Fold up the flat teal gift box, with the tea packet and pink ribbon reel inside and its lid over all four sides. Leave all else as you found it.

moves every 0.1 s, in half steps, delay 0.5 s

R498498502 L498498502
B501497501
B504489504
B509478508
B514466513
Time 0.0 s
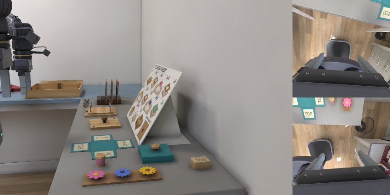C511 R410536409500600500529500404110e333467423 L378548509500600500529500404110e321465558

B517458516
B520451519
L498500500 B523445521
B524443522
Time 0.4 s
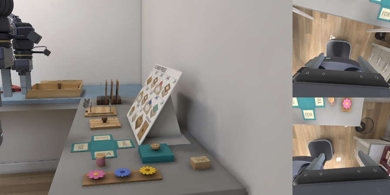C511 R412535408500600500530500405110e335467421 L379547508500600500530500405110e322465556

B525440522
B524442522
B523444521
B520450519
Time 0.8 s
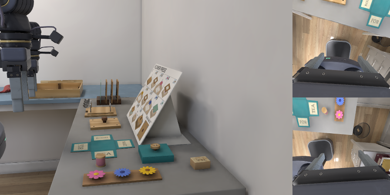C511 R430536397500600500535500406110e350467408 L392547495500600500535500406110e331465542

B518456517
B514466513
B510476509
B505486505
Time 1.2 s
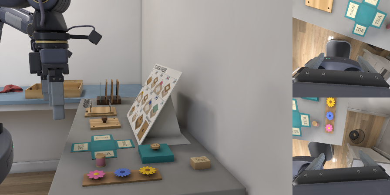C511 R455536384500600500541500409110e374467390 L411548480500600500541500409110e346465523

hold
hold
hold
hold
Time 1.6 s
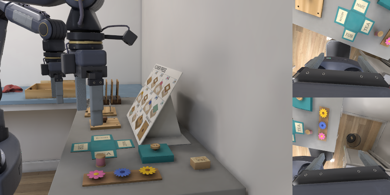C511 R472536377500600500545500411110e393467378 L423548470500600500546500411110e358464509

hold
hold
hold
R494514530500484500480 L518516509496528494480
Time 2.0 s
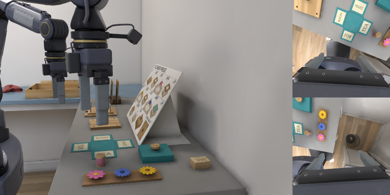C511 R473535377500600500546500411110e396467376 L424547470500600500546500411110e360464507

R493532560500468500500 L537534516495558488500
R491548586500456500500 L545540519493568486500
R488556599500446500500 L543538519493568486500
R488558607500442498500 L541540516493568486500
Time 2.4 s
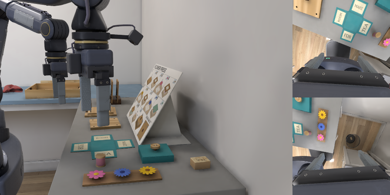C511 R474536376500600500546500411110e396467376 L425548469500600500546500411110e360465506

R487562613500438498500 L543540517493570486500
R488562611500440500500 L543538519493570486500
R488562611502440500500 L543538519493570484500
R485564613502440500500 L543540517493570484500
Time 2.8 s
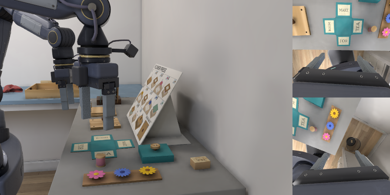C511 R472544390499600500567500426090e397467376 L433555472507600494507494400099e364466509

R486562609502440500500 L541540516493570484500
R488556599502446500500 L541540516493570486500
R491546584502454498500 L539538516495568486500
R492538568500462498500 L537536514495566486500
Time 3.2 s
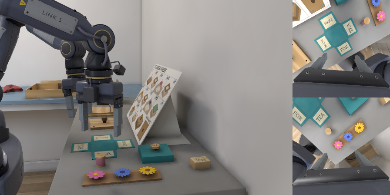C511 R470558414500600499593500464090e406467380 L442564476512598484455491411090e372470515

R493526550500474500500 L531530512495556488500
R497512526502486500500 L516516507496532492500
R498502508 L504504502
hold
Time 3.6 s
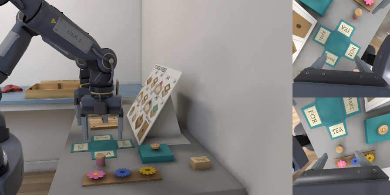C511 R467571437500600500600500506090e419469390 L452573480511596472416494447090e382478524

hold
hold
hold
hold
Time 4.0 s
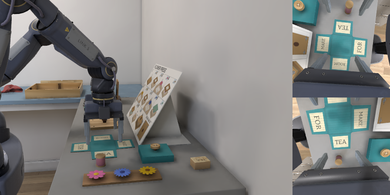C511 R466577446500600500597500523090e426471397 L458578483508594466403500477090e390487532

hold
hold
R498498498 L496498500
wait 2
R498498500 L498498500
hold
R498502500 L498502498498500500500
R498518500 L503524484490502497500
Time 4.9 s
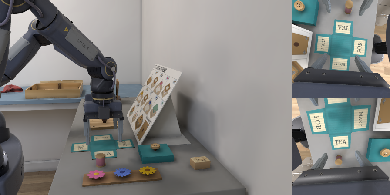C511 R466576446500600500597500523090e426471397 L458578482508594467403500477090e390487532

R500534500 L510544473484502497500
R500540498498502500500 L507542478488502497500
R498542498 L500530492
R498536500 L496520500
R498528500 L498514500
R498518500
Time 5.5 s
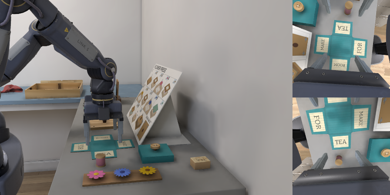C511 R466578446500600500597500523090e427471398 L458580481508593464403500478090e391489533

R498510500
hold
hold
R500500500500500500486
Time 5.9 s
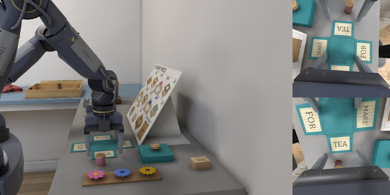C511 R466587446500600500598500522090e432474402 L459588478509591459402500479090e395494535

hold
hold
hold
hold
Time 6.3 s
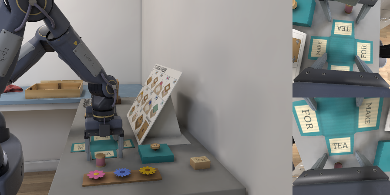C511 R466590446500600500598500522090e433474403 L459588478509591459402500478090e395494535

hold
L498504500500500500500
R498500500500500500496
hold
hold
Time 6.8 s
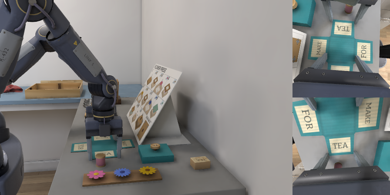C511 R466590446500600500598500522079e433475403 L459588478509591459402500478090e395494535

R498490500
R498480502
R496468508
R495462514
R493462522
R492466530
R490470535
R490478535502498500510
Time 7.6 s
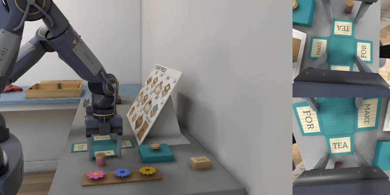C511 R466588446500600500598500522079e433474402 L459588478509591458402500478090e395494535

R493488524502500500509
hold
hold
R498498494500498500460
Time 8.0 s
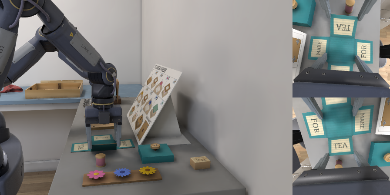C511 R466580450500600499598500522080e429472401 L459588478509591459402500478090e395494535

R504496472500500500460
R509498448500500500460
R511508449
R508518462
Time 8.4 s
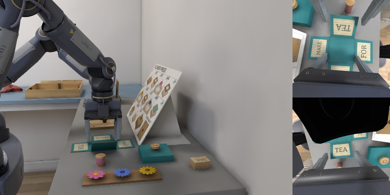C511 R464577455500600500598500522089e429472403 L459588478509591458402500478090e395494535

R503528484
R498534498
R495516512
R493490522
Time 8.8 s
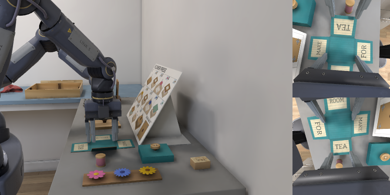C511 R465577449500600500598500522046e427471399 L459588478509590458402500478090e395494535

R490472533
R489470545502500500500
R487480555510500501500
R485492559520500503500
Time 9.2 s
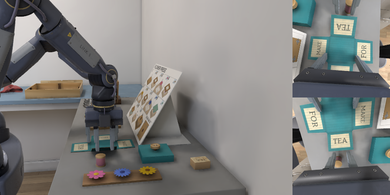C511 R467583444500600500598500522035e430472399 L459588478509591458402500478090e395494535

R487502555526500505500
R489510549530500508500
R489520545532500508500
R490530537532500506500 L498502500502500500500
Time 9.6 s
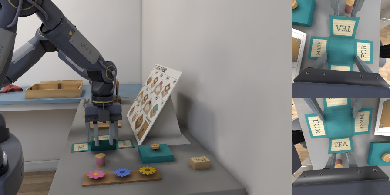C511 R465579451500600500598500522035e429472401 L459588479509591459402500478090e395494535

R493538526532500506500 L496496508508500502500
R497538512528500506500 L493488522516500503500
R498524504516500503500 L489486551526500503500
L482490577532500506500
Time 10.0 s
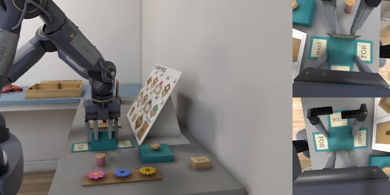C511 R462579463496598517598500522035e431473401 L459588479509591459402500478090e395494535

L481496583536500508500
L484504569536500508500
L492510542532500506500
L495514516526500505500
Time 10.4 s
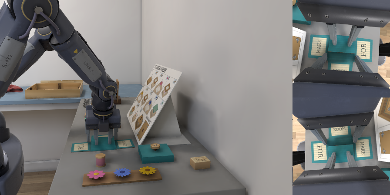C511 R461587469491592539598500522035e439479397 L459587481508593464402500478090e394492533

L498514502514500503500
L498510500
hold
hold
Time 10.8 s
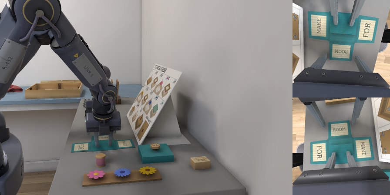C511 R461587469491591541598500522034e440479396 L455587497502599488402500478090e392487528

L498500500500500500486
hold
hold
hold
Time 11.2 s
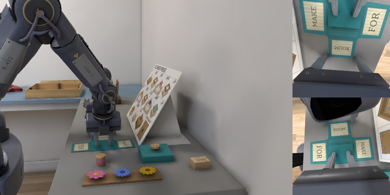C511 R461587469491591541598500522034e440479396 L455590499500600500402500478090e395486523

hold
hold
R496500500498500500500 L498500500500500500496
R496484496488500497500
R499466490478500495500
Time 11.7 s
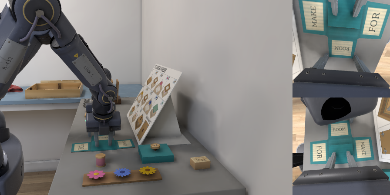C511 R461587469491591541598500522034e440479396 L455590499500600500402500478079e395487523

R503456478476500495500
R506458464480500497540
R509464454482500497540
R509474454486500497540
R506484472492500498540
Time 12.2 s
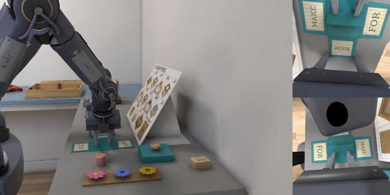C511 R461585469492593536598500522035e438478397 L455590499500600500402500478079e395486523

R500494492498500498540
R498500500500500500540
R498500500500500500530
hold
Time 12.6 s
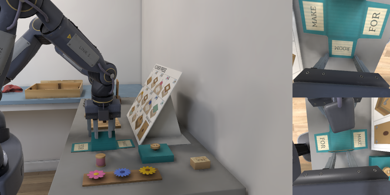C511 R463577461495597522598500522040e430473397 L455590499500600500402500478079e395487523

hold
hold
R493522520512500503500
R490546539526500505500
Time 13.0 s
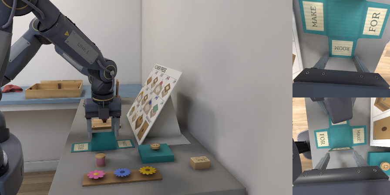C511 R464576458495598520598500522083e428472396 L455590499500600500402500478079e395486523

R490554537530500506500
R492548528526500505500 L498498500
R495532516516500503500 L498490498
R498518508506500500500 L498480496
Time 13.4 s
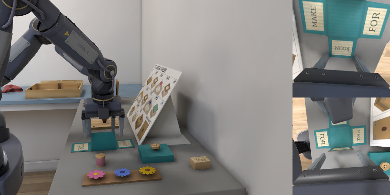C511 R464576459495598522598500522104e428472396 L454590499500600500402500478079e395487523

L498468492
L501464486
L503462476
L506464470
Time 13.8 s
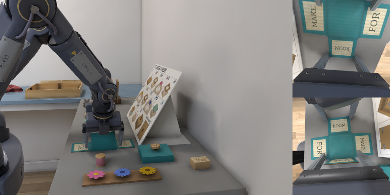C511 R462588466491591540598500522104e438478395 L454590499500600500402500478079e395486523

L506468464
L506476464498500498510
L503486476498500498509
hold
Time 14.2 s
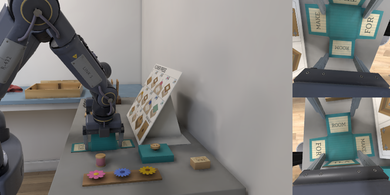C511 R462588467491591541597500522104e440479395 L455583497499600501402499478079e393484522

hold
hold
hold
hold
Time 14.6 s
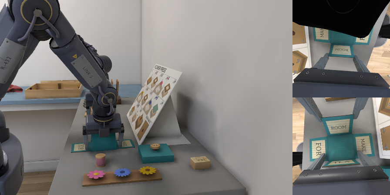C511 R462588467491591541597500522104e440479395 L456577490500600500402500478079e393483519

hold
L492498528500500500460
L487498553500500500460
L487506555500500500460
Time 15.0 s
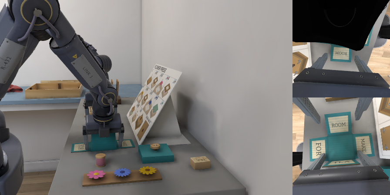C511 R462588467491591541597500522104e440479395 L456577490500600500402500478088e393483518

L490518535
L495530518
L498534502
L501514488
L503490478
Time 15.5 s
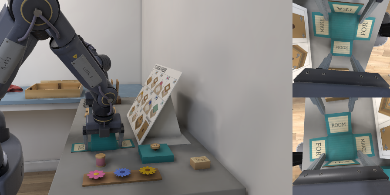C511 R462588467491591541597500522104e440479395 L455577497500600500402500478053e390482521

L506474466
L507470454
L509480442490500497500
L511492441480500497500
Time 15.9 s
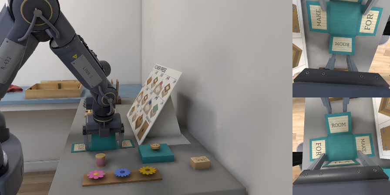C511 R462588467491591541597500522104e440479395 L454583500500600500402500478034e391484524

L511502445474500495500
L509510450470500494500
L507520454468502494500
L506530462468500492500
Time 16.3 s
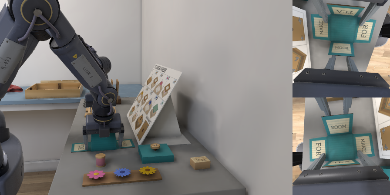C511 R462588467491591541598500522104e440479395 L456578492500600499402500478034e392483520

L503536474470500492500
L499538486472500494500
L498524494484500497500
R498502498 L498508500
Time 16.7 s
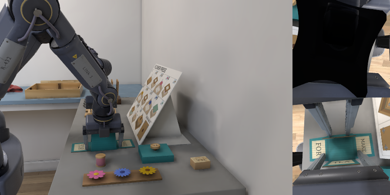C511 R462588467491591541598500522104e440479395 L459580480504598479402499478034e394485523

R499490488492500498500
R503476474484500497500 L498502500500500500500
R509464448474500495500
R512458429468500492500
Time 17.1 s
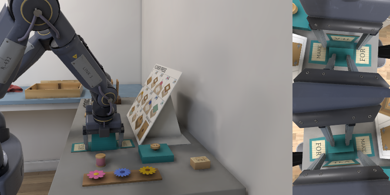C511 R462588467491591541598500522104e440479395 L460587476509591459402500478034e396493531

R503446450480500495500
R491440479492506500486
R473454490494528504500
R457478489492552506500
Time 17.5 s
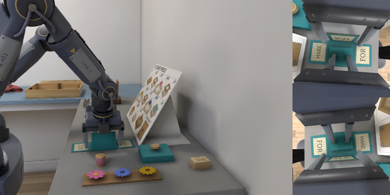C511 R463585463492594534597500522104e437477396 L460587476509591459402500478034e396493533

R445492487492562506500
R441498489492566506500
R442500497490568505500
R446500507490568507500 L498500500502500500500
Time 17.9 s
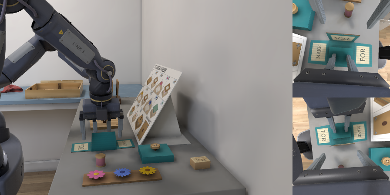C511 R463574454496598522599500517104e426471393 L460587476509591459402500478034e396494533

R449500519492570508500 L498484504512500503500
R454500529492568506500 L495466510522500505500
R460500538492566506500 L495456522524500503500
R465500546492568508500 L492458536520500503500
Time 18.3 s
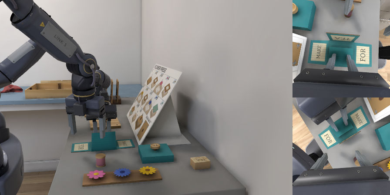C511 R451572451501599516596504471090e416468390 L460587476509591459402500478034e396494533

R471504546492566508500 L489466545516500503500
R476510541492558506500 L487470545516500503500
R480522527494542504500 L490466533516500505500
R489532513498524502500 L495462520516500505500
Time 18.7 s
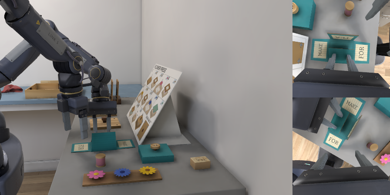C511 R440573456503600508568504427090e414466393 L459583477507594468402500478034e395490529

R496524504 L498474508512500503500
R498508502
R498500500
R498498500
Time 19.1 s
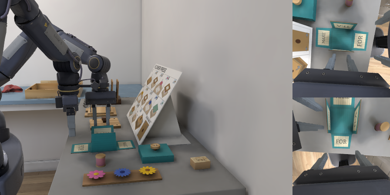C511 R435574465500600500529500404090e416466405 L457575486505598480402500478034e390484526

hold
hold
hold
R500528494500502500500 L492494504488510497500
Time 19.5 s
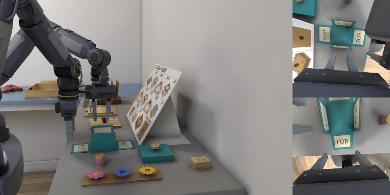C511 R434579466500600500522500403090e418467411 L457571488503599487402500478034e389482523

R503554488 L483492509474522497500
R503552490 L479492513472524496500
R500534496 L481490509474522497500
R498518498 L488492503486512497500
R498510498500500500486 L494498500496504500500
hold
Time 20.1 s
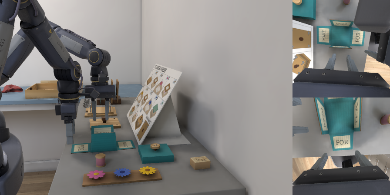C511 R434583466499600500522500402090e418467412 L456570488503598480401499483034e388482525

hold
hold
L500498500
hold
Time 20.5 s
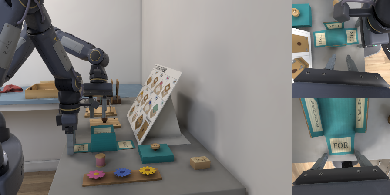C511 R434590465499600500522500402090e421470418 L453569490502594466400500496034e383485534

R498500500500500500496
R498498500
R498496498500498498500
R501494490500488498500
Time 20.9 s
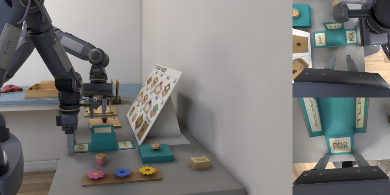C511 R434590465499600500522500402079e422470418 L453569490501594466400500496034e384485534

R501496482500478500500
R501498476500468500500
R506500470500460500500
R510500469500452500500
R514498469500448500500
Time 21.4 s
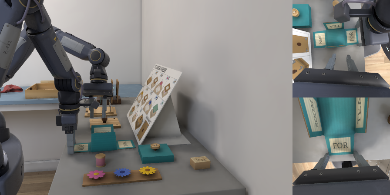C511 R434589464500600500523500403079e421470418 L453569490501594466400500496034e384485534

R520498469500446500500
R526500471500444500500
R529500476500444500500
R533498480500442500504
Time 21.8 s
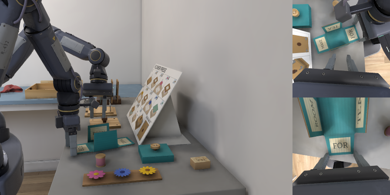C511 R436589459500600500549500413079e422469413 L453569490501594466400500496034e384485534

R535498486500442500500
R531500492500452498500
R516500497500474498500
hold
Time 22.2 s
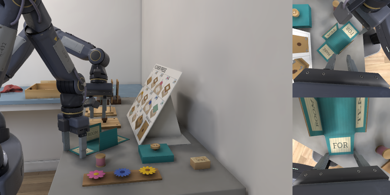C511 R441589453500600500580500440080e425470406 L453569490501594466400500496034e384485534

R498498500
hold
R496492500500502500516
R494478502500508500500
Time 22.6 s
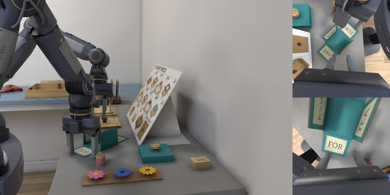C511 R448589450500600500597500474074e429472402 L453569490501594466400500496034e384485534

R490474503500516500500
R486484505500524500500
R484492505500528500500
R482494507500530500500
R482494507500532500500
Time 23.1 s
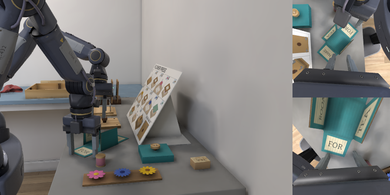C511 R448589450500600500597500475074e429472401 L453569490501594466400500496034e384485534

R482494505500532500500
R484494503500522500500
R492496502500510500500
hold
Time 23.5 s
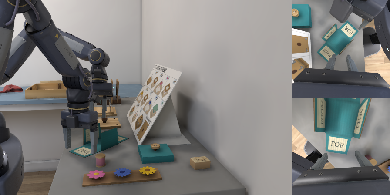C511 R446585451500600500591500460090e425470400 L453569490501594466400500496034e384485534

hold
hold
hold
hold
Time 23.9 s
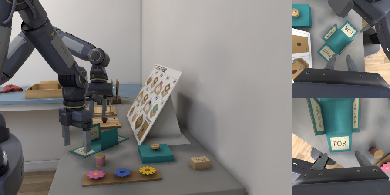C511 R442584452500600500581500441090e423469401 L453569490501594466400500496034e384485534

hold
R498508500 L509500490500498500500
R498516500 L517500483
R498522500 L519500483500498500500
R498526500 L515500485
R498520500 L509498490500498498500
R498510500500498500487
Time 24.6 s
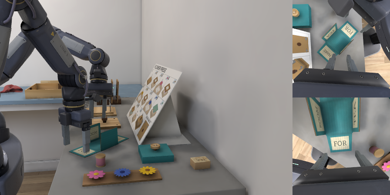C511 R442584452500600500580500440090e423469401 L453569490501594466400500496034e384485534

hold
hold
hold
R498500500500500500496
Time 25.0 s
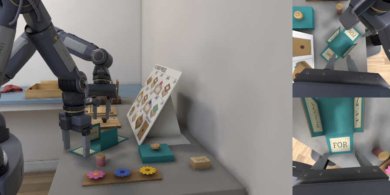C511 R442589453500600500580500440090e426470405 L457569487501594466400500495034e388486533

R498498500
R498496498500498500500
R506496492500490500500
R517496487500478500500
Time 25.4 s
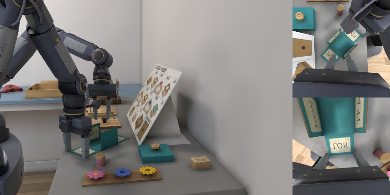C511 R442590453500600500580500440080e426471406 L457569486502594466400500494034e388486532

R525498485500468500500
R531498484500462498500
R537498484500456498500
R539498486500454500500
R539500488500456500500
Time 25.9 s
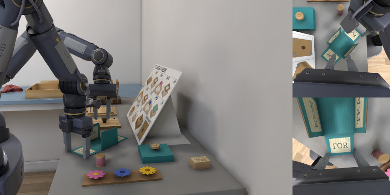C511 R443590452500600500584500445079e426471405 L457569487502594466400500494034e388486532

R537500492500460500500 L498504498
R532500496500464498500 L499530490494500500500
R524502499500472498500 L499556482490500499500
R512502501 L499568478488500499500
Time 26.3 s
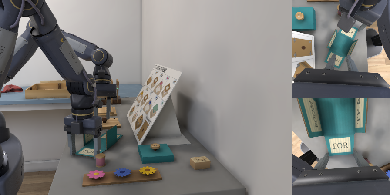C511 R451589448500600500596500473079e429472401 L457569486502594466400500494034e388486532

R502502500500496500500 L499564480490500499500
L497548488494500500500
L498532496
L498520500
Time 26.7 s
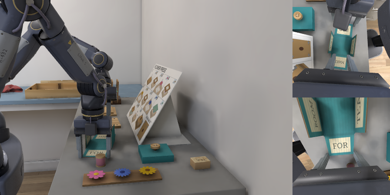C511 R459590447500600500600500502079e433474399 L458574485502593463400500494034e389487533

L498512500
L498506500
hold
hold
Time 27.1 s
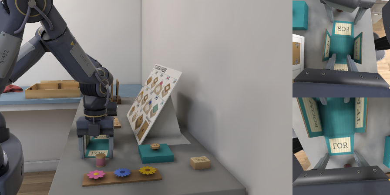C511 R460590447500600500600500506079e434475399 L458586482502591458400500494034e394494536

R498492502
R498480504
R497468510
R497462516
R497462524
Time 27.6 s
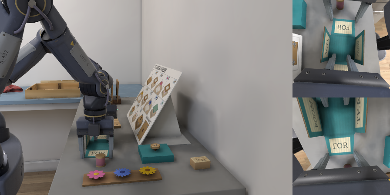C511 R460590447500600500600500506079e434475399 L458588482503591458400500494034e395496536

R498464530
R498468536
R496476538502500500510
R497488526502500500509
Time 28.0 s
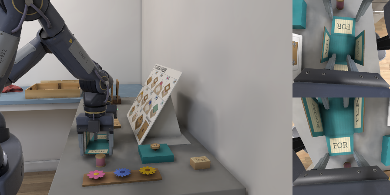C511 R460586448500600499600500506079e432474398 L458588482503591458400500494034e395496536

hold
hold
R498498496500500500460
R500496470500500500460
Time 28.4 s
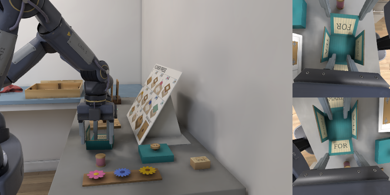C511 R459579453500600499600500506080e430473398 L458588482503591458400500494034e395496536

R501498448500500500460
R501506448
R500518462
R499530482
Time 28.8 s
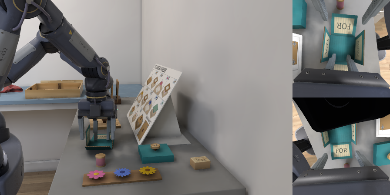C511 R459577456500600500600500506089e431473400 L458588482503591458400500494034e395496536

R498534498
R497514512
R497490522
R498474534
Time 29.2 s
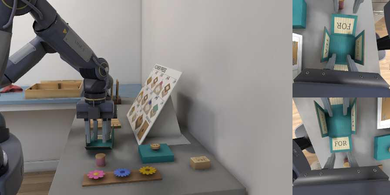C511 R460578448500600500600500506035e428472395 L458588482503591458400500494034e395496536

R497470548504500498500
R497480558512500499500
R495492560520500501500
R495502558526500502500
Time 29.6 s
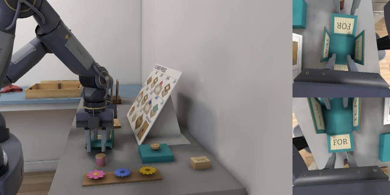C511 R460583447500600500600500506035e430473396 L458588482503591458400500494034e395496536

R495510552530500502500
R497520546534500502500
R498528540534500502500 L498502502502500500500
R497538526530500502500 L497494522510500501500
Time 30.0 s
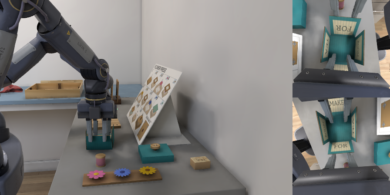C511 R459578456500600503600500506035e430473398 L458588482503591458400500494034e395496536

R497538512526502500500 L495486546520500501540
R498524504516502499500 L496484564528500502540
R498508500506500500500 L496490572534500502540
L494498566536500500540
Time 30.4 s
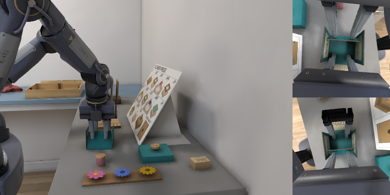C511 R458581467498597524600500506035e433475398 L458588482503591458400500494034e395496536

L497504552536500500540
L498506528530500502535
L500506508522500501500
L498508500
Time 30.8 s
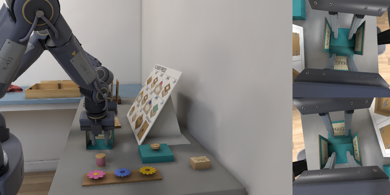C511 R458587471498591542600500505035e439479395 L457586490502595470400500494034e393491533

L498510500504500500500
L498510500
L498508500
L498504500
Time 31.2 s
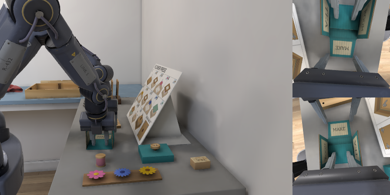C511 R458587471498590543600500506035e440479394 L457587501500600495400500494084e393487527

hold
L498500500500500500486
hold
hold
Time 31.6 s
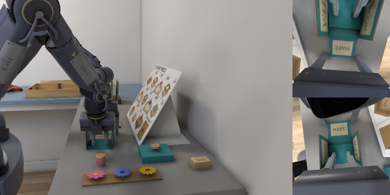C511 R458587471498590543600500506035e440479394 L457589502500600500400500494091e395488524

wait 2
L498500500500500500495
R498500498498500500500
R498484496488500499500
R499466490476500499500
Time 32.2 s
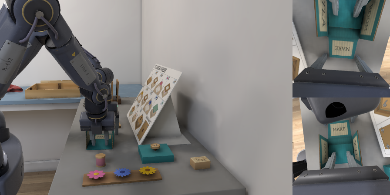C511 R458587471498590543600500506035e440479394 L457590502500600500400500494088e395488524

R499456478476500499500
R500456464480500499540
R501452452488500499540
R499450450496500500540
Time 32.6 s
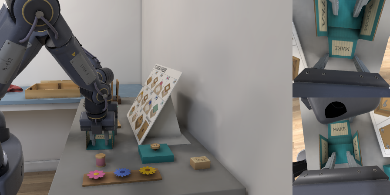C511 R458587471498591541600500505035e439479394 L457590502500600500400500494079e395488524

R500466466500500500540
R499490490500500500540
R498500502500498500527
R498500502
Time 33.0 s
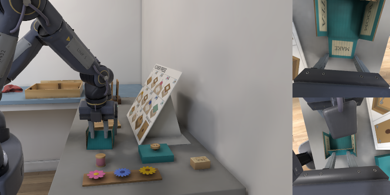C511 R459578465499596527600500506035e432474395 L457590502500600500400500494079e395488524

R498498500500500500500
hold
hold
hold
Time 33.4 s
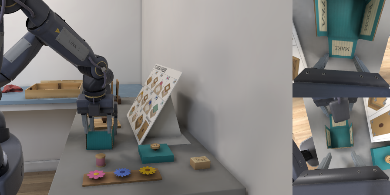C511 R459572459499597526600500506072e425471389 L456590502500600500400500494079e395488524

R500498508510500501500
R499496520518500501500
R495494544522500501500
R494496562522500501500 L498498500
R495504546514500499500 L498490498
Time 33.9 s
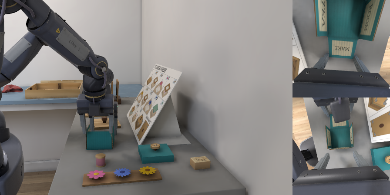C511 R459572459498597526600500506077e425471389 L456590502500600500400500494079e395488524

R497510516 L498480496
L499468490
R498506500 L499464484
L499462476
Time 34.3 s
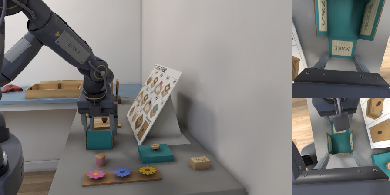C511 R458572467497592539600500506077e426472388 L456590502500600500400500494079e395488524

L500464470
L500470464
L500476464498502498510
L499486476498502498509
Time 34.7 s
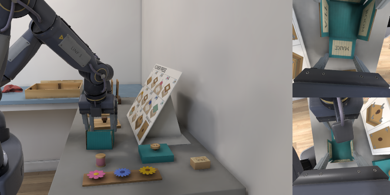C511 R458573470498591542600500506077e429473390 L456585501499600501400499494079e394486523

hold
L500498500500500500500
hold
hold
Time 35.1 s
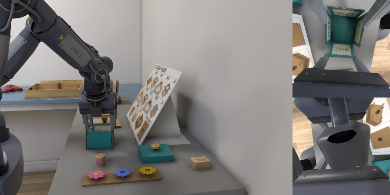C511 R458573470498591542600500506077e429473390 L457578494500600500400500494079e393484521

hold
hold
hold
L496498530500500500460
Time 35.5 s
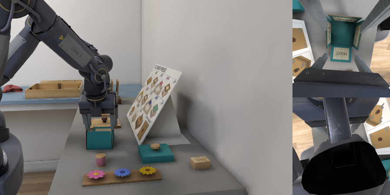C511 R458573470498591542600500506077e429473390 L457577492500600500400500494088e393483520

L495498556500500500460
L495506554500500500460
L496516538
L497530518
L498534502500500500460
L499516488500500500471
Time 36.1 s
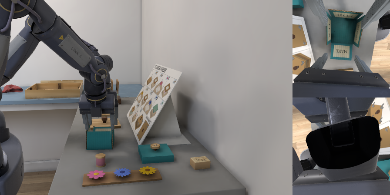C511 R459573470498591542600500506077e429473390 L457577497500600500400500494088e392483521

L499490476
R496506500500500500500 L500474464
L501470452498500500500
L499480442490500499500
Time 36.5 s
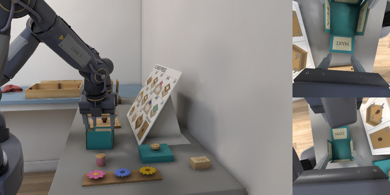C511 R458573470498591542600500506077e429473390 L456582503500600500400500494055e391484525

L502490438480500499500
L501502444472500498500
L501510448468500498500
L499522454468500498500
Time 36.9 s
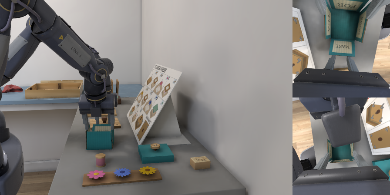C511 R458573470498591542600500506077e429473390 L457580498500600500400500494034e392484523

L500530460468500498500
L500536474468500498500
L499538486472500498500
L498524496484500499500
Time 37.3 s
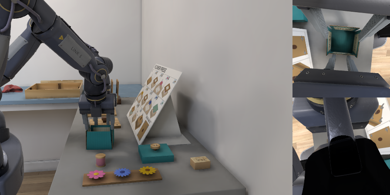C511 R458573470498590543600500506077e429473390 L458579485501599484400500494034e393485523

R498504498498500500500 L498508500
R498494494492500500500
R503484486486502499483
R525482477488514501500
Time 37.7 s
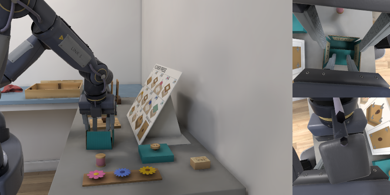C511 R458573470498590543600500506077e429473390 L458585478502592462400500494034e396492530

R554486471492526504500
R580490463494538504500
R597490456494548504500
R605488452494552504500
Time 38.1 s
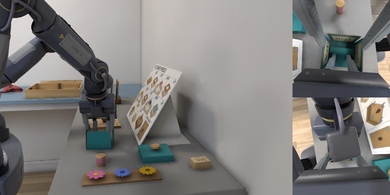C511 R458572470498592539600500506077e429473390 L458587478503591458400500494034e396495534

R609488450494554504500
R611492448492556504500
R611498448492556504500
R609504450494554504500
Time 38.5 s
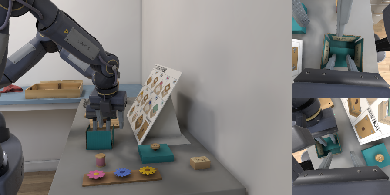C511 R472569463504594533599502483060e428473391 L458587478503591458400500494034e396495534

R609510448494554504500
R605514450492554504500
R603516450492554504500 L498500500502500500500
R591516457494550504500 L498484504512500501500
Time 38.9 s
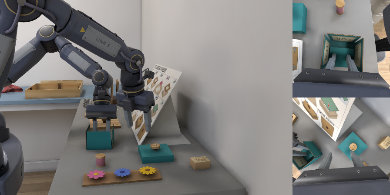C511 R497567452512596524583504445060e433475394 L458587478503591458400500494034e396495534

R576516462494548504500 L497466510522500501500
R554518475496532502500 L497456522524500499500
R531520486498512500500 L496458536520500501500
R512514493 L495466546518500501500
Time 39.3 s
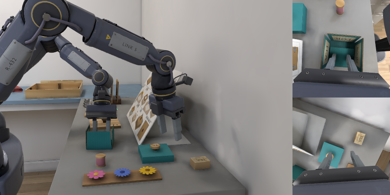C511 R521570442516598513554502416060e444482401 L458587478503591458400500494034e396495534

R502504498500500498500 L495470548516500501500
L496466538516500501500
L497462522516500501500
L498474508
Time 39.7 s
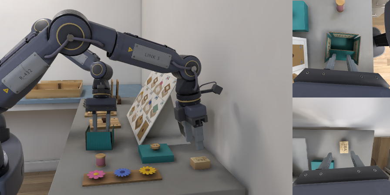C511 R536574435516599505527500404060e455493407 L458580481502596471400500494034e394489528

L498490502504500500500
hold
hold
R498498500
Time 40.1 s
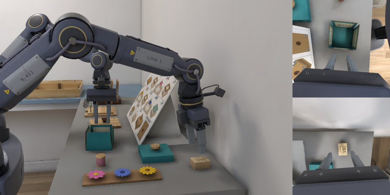C511 R537576434517599505527500404060e456495408 L457573490501599483400500494034e390484526

L498500500
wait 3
R506526496500506500500
R512552493500510500500
R512558495
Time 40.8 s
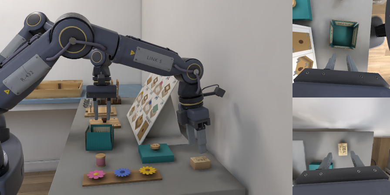C511 R537576434517598505527500404060e456495408 L457571490501599486400500494034e389483525

R508546498
R502524500
R498506502
hold
R498498500500500500474
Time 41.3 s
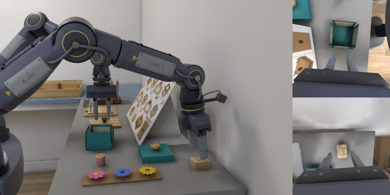C511 R539581433517599504523500403060e458498409 L457571490501599486400500494034e389483525

R498498500
hold
hold
hold
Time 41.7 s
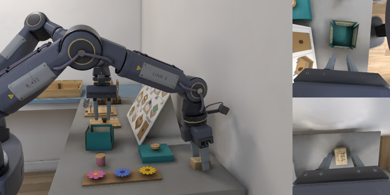C511 R540588433517599504523500403060e460502409 L457571490501599486400500494034e389483525

hold
hold
R498498500500500500497
hold
hold
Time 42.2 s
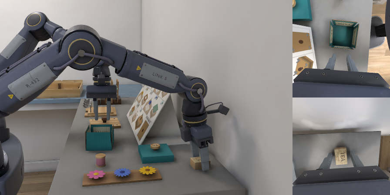C511 R540588433517599504523500403050e460502409 L457571490501599486400500494034e389483525

R498466502 L474496504500500500540
R498430502 L447490509500500500540
R496398502500500498500 L425484514500500498540
R490388503 L411484517500502500540
R457410520500502500500 L405484519500502500540
R420442537500504500500 L403484520500500500528
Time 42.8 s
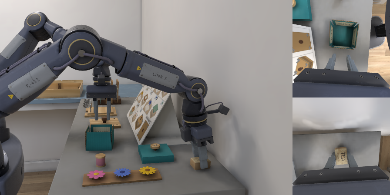C511 R540588433516599504523500403036e460502409 L457571490500599486400500494034e389483525

R395470550500506500500 L413484517
R387490552498508500500 L427486514
R385500553500506500500 L445490509
R385500553500506500500 L457494508
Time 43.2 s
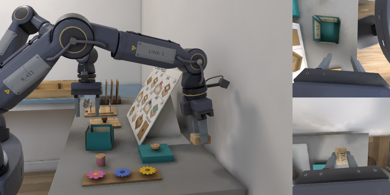C511 R539566434517598504522500403035e456495408 L440568493501599486400500495069e376476527

R385498551500506502500 L476496505
R381498555500506502500
R385498553500506500500
R385500553500506500500
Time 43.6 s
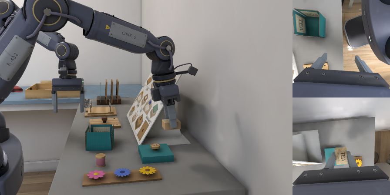C511 R516561445518598503518500402035e441480408 L422565496501599486400501494090e358470527

R383500553500506502500
R385498553500506502500
R397502548500506502500e478492507
R414508539500506500500
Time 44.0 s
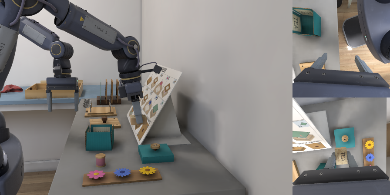C511 R490561456518598502513500401035e428472407 L418565497501599486400500494090e352469527

R444522525
R469532514502502502500
R490522503
hold
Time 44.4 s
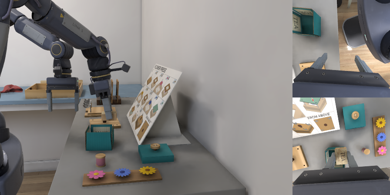C511 R465561467518598501509499400035e419467408 L418565497501599486400500494090e352469527

hold
hold
hold
hold
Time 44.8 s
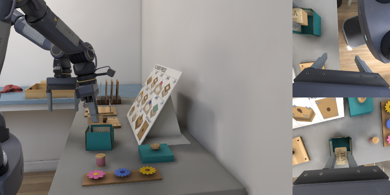C511 R455567472517598501506500400035e417467411 L418565497501599486400500494090e352469527

hold
R500530500
R500560500
R500572500
R498568500
R494556500
R492542498500500498508
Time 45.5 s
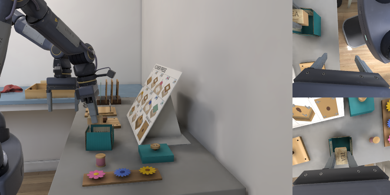C511 R455567472517599501506500400035e417467411 L418565497501599486400500494090e352469527

R494522498
R496506500
hold
hold
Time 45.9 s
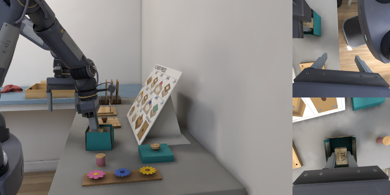C511 R455581473517599501506500400035e421470420 L418565497501599486400500494090e352469527

hold
hold
hold
R498468498
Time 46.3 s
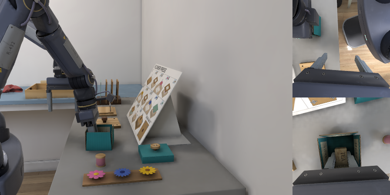C511 R454587472518598501506500400042e422471424 L418565497501599486400500494090e352469527

R500436498
R502416498
R504416496500500502511
R507448474500500504500
R513482447500502506500
R521498421499502510500
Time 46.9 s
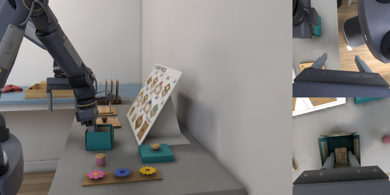C511 R454585473518598501506500400043e421471422 L418565497501599486400500494090e352469527

R523500407499500512500
R524500399499500512500
R524500399499500512500
R523502409497500512500
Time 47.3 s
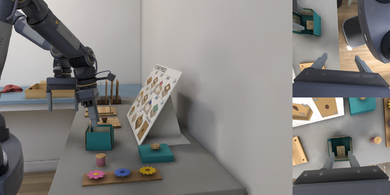C511 R455569470516599501506500400043e417467411 L418565497501599486400500494090e352469527

R518508425497500512500
R511520453
R503528474500500502500
R500518492
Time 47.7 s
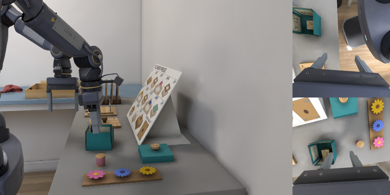C511 R461569451508600501506500400054e417467399 L418565497501599486400500494090e352469527

hold
hold
R498498500
hold
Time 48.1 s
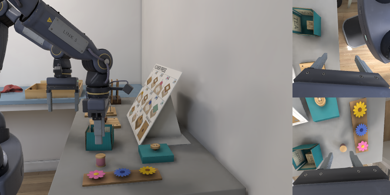C511 R465571435500600500506500400054e417467393 L418565497501599486400500494090e352469527

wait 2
R500528498
R500556498
R500560498
R498548500
R498526500
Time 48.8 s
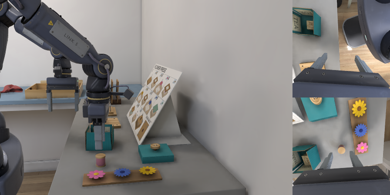C511 R465574434500600500506500400054e418468394 L418565497501599486400500494090e352469527

hold
hold
R498498500500500500473
R498498500
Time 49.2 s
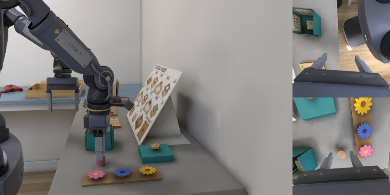C511 R466583434500600500506500400054e423469398 L418565497501599486400500494090e352469527

hold
hold
hold
hold
hold
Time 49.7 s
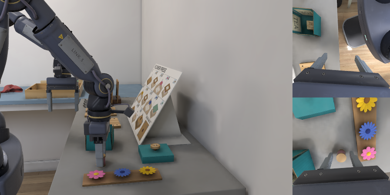C511 R466587434500600500506500400054e425470400 L418565497501599486400500494090e352469527

hold
R498472500
R498442502
R497422516
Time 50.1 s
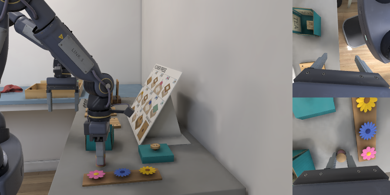C511 R466587434500600500506500400030e425470400 L418565497501599486400500494090e352469527

R498414536
R498422562
R497436584
R494460598
R494482600
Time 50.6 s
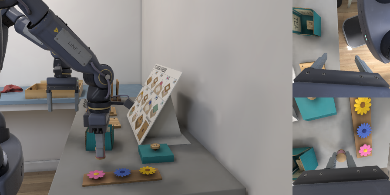C511 R465579435500600500506500400030e422469397 L418565497501599486400500494090e352469527

R495502590
R495516578
R497520560
R497516544
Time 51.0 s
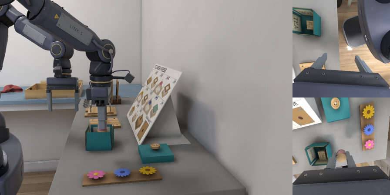C511 R465563450500600500506500400030e418467397 L418565497501599486400500494090e352469527

R497508522
hold
R498498498
hold
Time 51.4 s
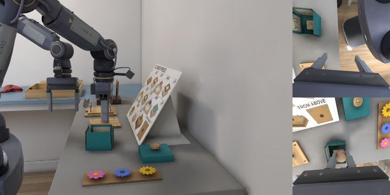C511 R464564469500600499506499400030e423469410 L418565497501599486400500494090e352469527

hold
hold
hold
R502522500
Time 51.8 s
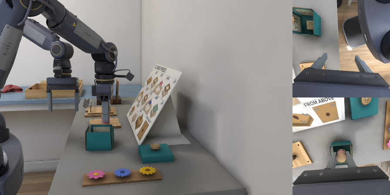C511 R464566473500600500506500400030e425471415 L418565497501599486400500494090e352469527

R504544500
R504554498
R504552498
R502550498
R500544500
R498538500
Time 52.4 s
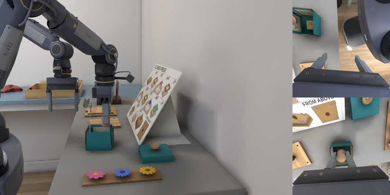C511 R464569473500600500506500400030e426471416 L418565497501599486400500494090e352469527

R498528498500500500508
R498516498
hold
hold
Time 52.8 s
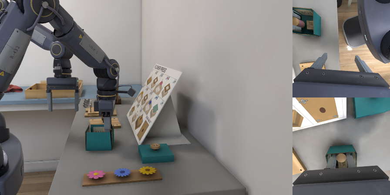C511 R465581473500600500506500400030e430474421 L418565497501599486400500494090e352469527

hold
hold
R500470500
R498440500
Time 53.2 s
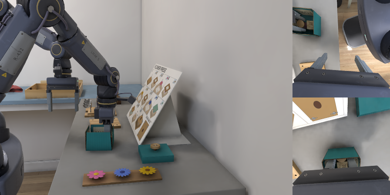C511 R465586473500600500506500400037e432477424 L418565497501599486400500494090e352469527

R494420500
R496418496500498500519
R521448483
R552484469500500500500
R581500457
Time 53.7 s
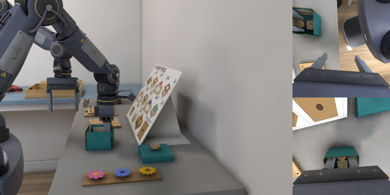C511 R465582473500600500506500400038e431476423 L418565497501599486400500494090e352469527

R595500449
R603498444
R604500442
R595502447
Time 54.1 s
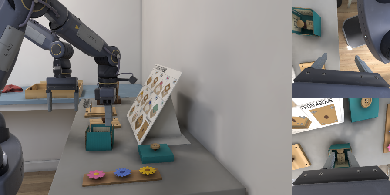C511 R468569471500600500507500400049e427472416 L418565497501599486400500494090e352469527

R581504455
R554510469
R531518482
R515514491
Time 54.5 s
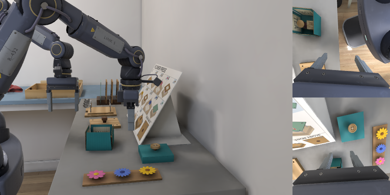C511 R489569460500600500506500400057e434476414 L418565497501599486400500494090e352469527

hold
hold
hold
hold
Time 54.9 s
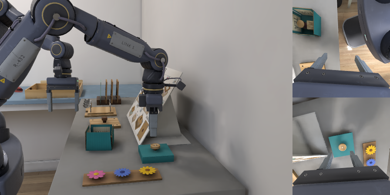C511 R505571452499600500507500400057e443482414 L418565497501599486400500494090e352469527

hold
hold
R500524500
R502548500
R502554498
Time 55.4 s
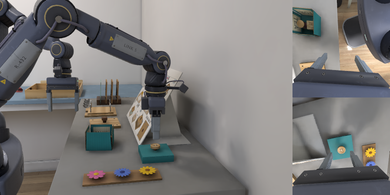C511 R507572451500600500506500400057e444483414 L418565497501599486400500494090e352469527

R502540498
R498522500
R498506500
hold
R498498500500500500472
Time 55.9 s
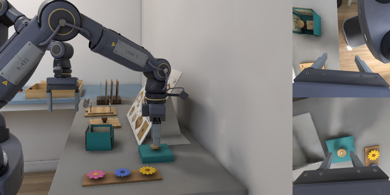C511 R507579451500600500506500400057e446485415 L418565497501599486400500494090e352469527

R498498500
hold
hold
hold
hold
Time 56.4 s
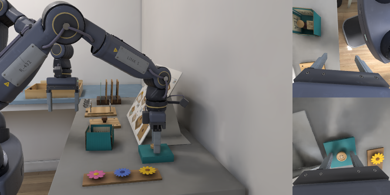C511 R507584451500600500506500400057e448487416 L418565497501599486400500494090e352469527

hold
hold
R498498500500500500496
hold
hold
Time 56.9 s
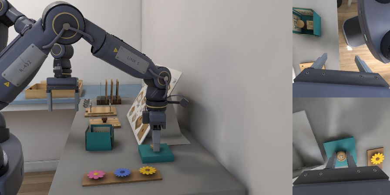C511 R507584451500600500506500400031e448487416 L418565497501599486400500494090e352469527

R498468500
R498432498
R490406497
R476400499500500498500
R438428496504504496500
R398466494506506494500
R378488501508506494500
R375494513508508494500
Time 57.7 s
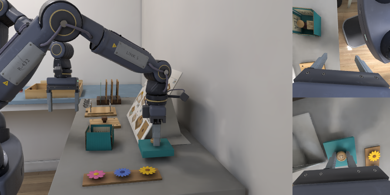C511 R507576451500600500506500400031e446485415 L418565497501599486400500494090e352469527

R388496538508508494500
R398496560508506494500
R414496569508506494500
R430494564506504496500
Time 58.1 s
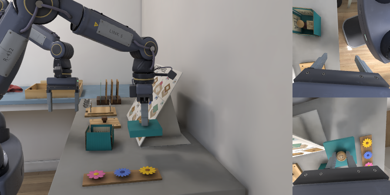C511 R495562450503600503504502400031e433474407 L418565497501599486400500494090e352469527

R447494553504504496500
R460496540504504498500
R479498521
R492498506502500500500
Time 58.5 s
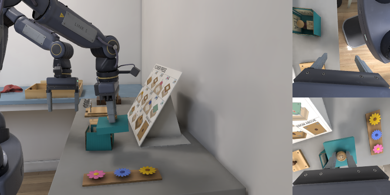C511 R470561458508599509499509400031e419467400 L418565497501599486400500494090e352469527

hold
hold
hold
hold
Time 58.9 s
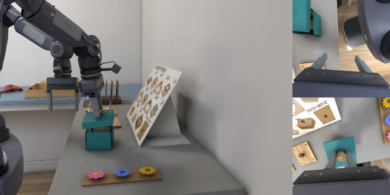C511 R457560470511599512496513401031e416466402 L418565497501599486400500494090e352469527

hold
R500514500
R500530500
R498532498
R498524498
R500512500
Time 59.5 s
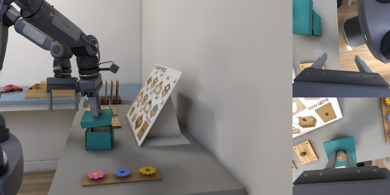C511 R457560470511599513496514401031e416466402 L418565497501599486400500494090e352469527

R502502502
R508498508
R509498511
R509500511498498500500
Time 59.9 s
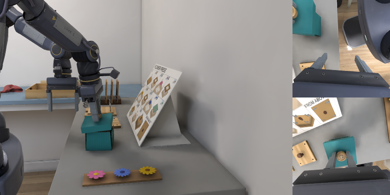C511 R457565471511599513496513401031e417467404 L418565497501599486400500494090e352469527

R509500511496498502500
R506502508492500508500
R502506504487500513500
R500508502485500513500
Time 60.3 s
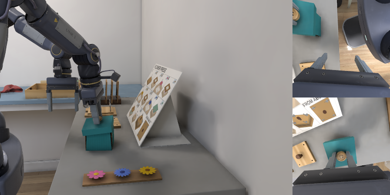C511 R458567471511599513496514401031e418467406 L418565497501599486400500494090e352469527

R498510500487500511500
R496512498492500508500
R496514496
R498514496
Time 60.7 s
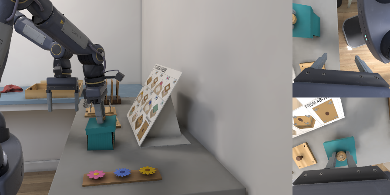C511 R460567474509599509496510401031e421468410 L418565497501599486400500494090e352469527

R498512496500500500517
hold
hold
hold
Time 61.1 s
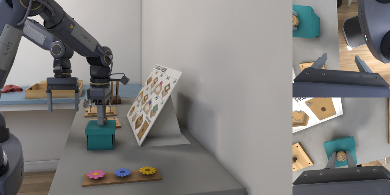C511 R460570474500600500496500400031e425471416 L418565497501599486400500494090e352469527

R498500500
hold
hold
hold
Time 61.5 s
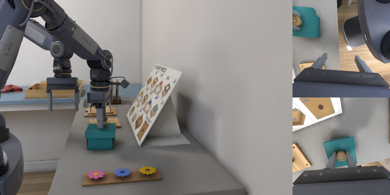C511 R459572474500600500496499400031e425471417 L418565497501599486400500494090e352469527

hold
R498494498
R498472498
R496448498502500498540
R487436487500500500540
R475432477500500500540
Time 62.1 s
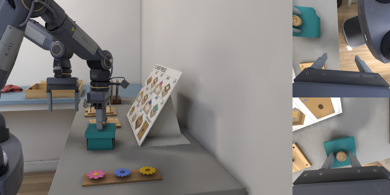C511 R459572474500600499496499400048e425471417 L418565497501599486400500494090e352469527

R466438468500500500540
R462448464500500500540
R468460470500500500540
R473468476500500500527
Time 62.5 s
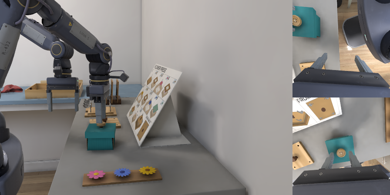C511 R459565473500600500496500400048e423470415 L418565497501599486400500494090e352469527

R485482485
hold
hold
hold
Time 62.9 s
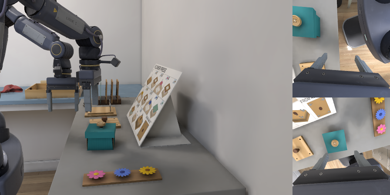C511 R452552466500600500496500400088e416466404 L418565497501599486400500494090e352469527

hold
hold
hold
hold
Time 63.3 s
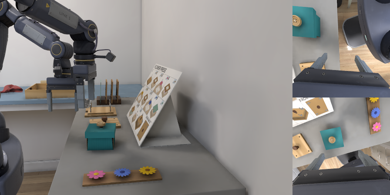C511 R450549464500600500496500400110e413466399 L418565497501599486400500494090e352469527

hold
hold
hold
hold
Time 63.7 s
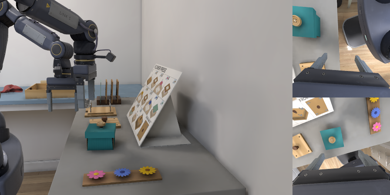C511 R450549464500600500496500400110e413466399 L418565497501599486400500494090e352469527

hold
hold
hold
hold
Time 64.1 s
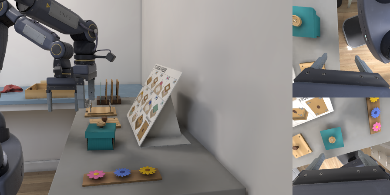C511 R450549464500600500496500400110e413466399 L418565497501599486400500494090e352469527

done
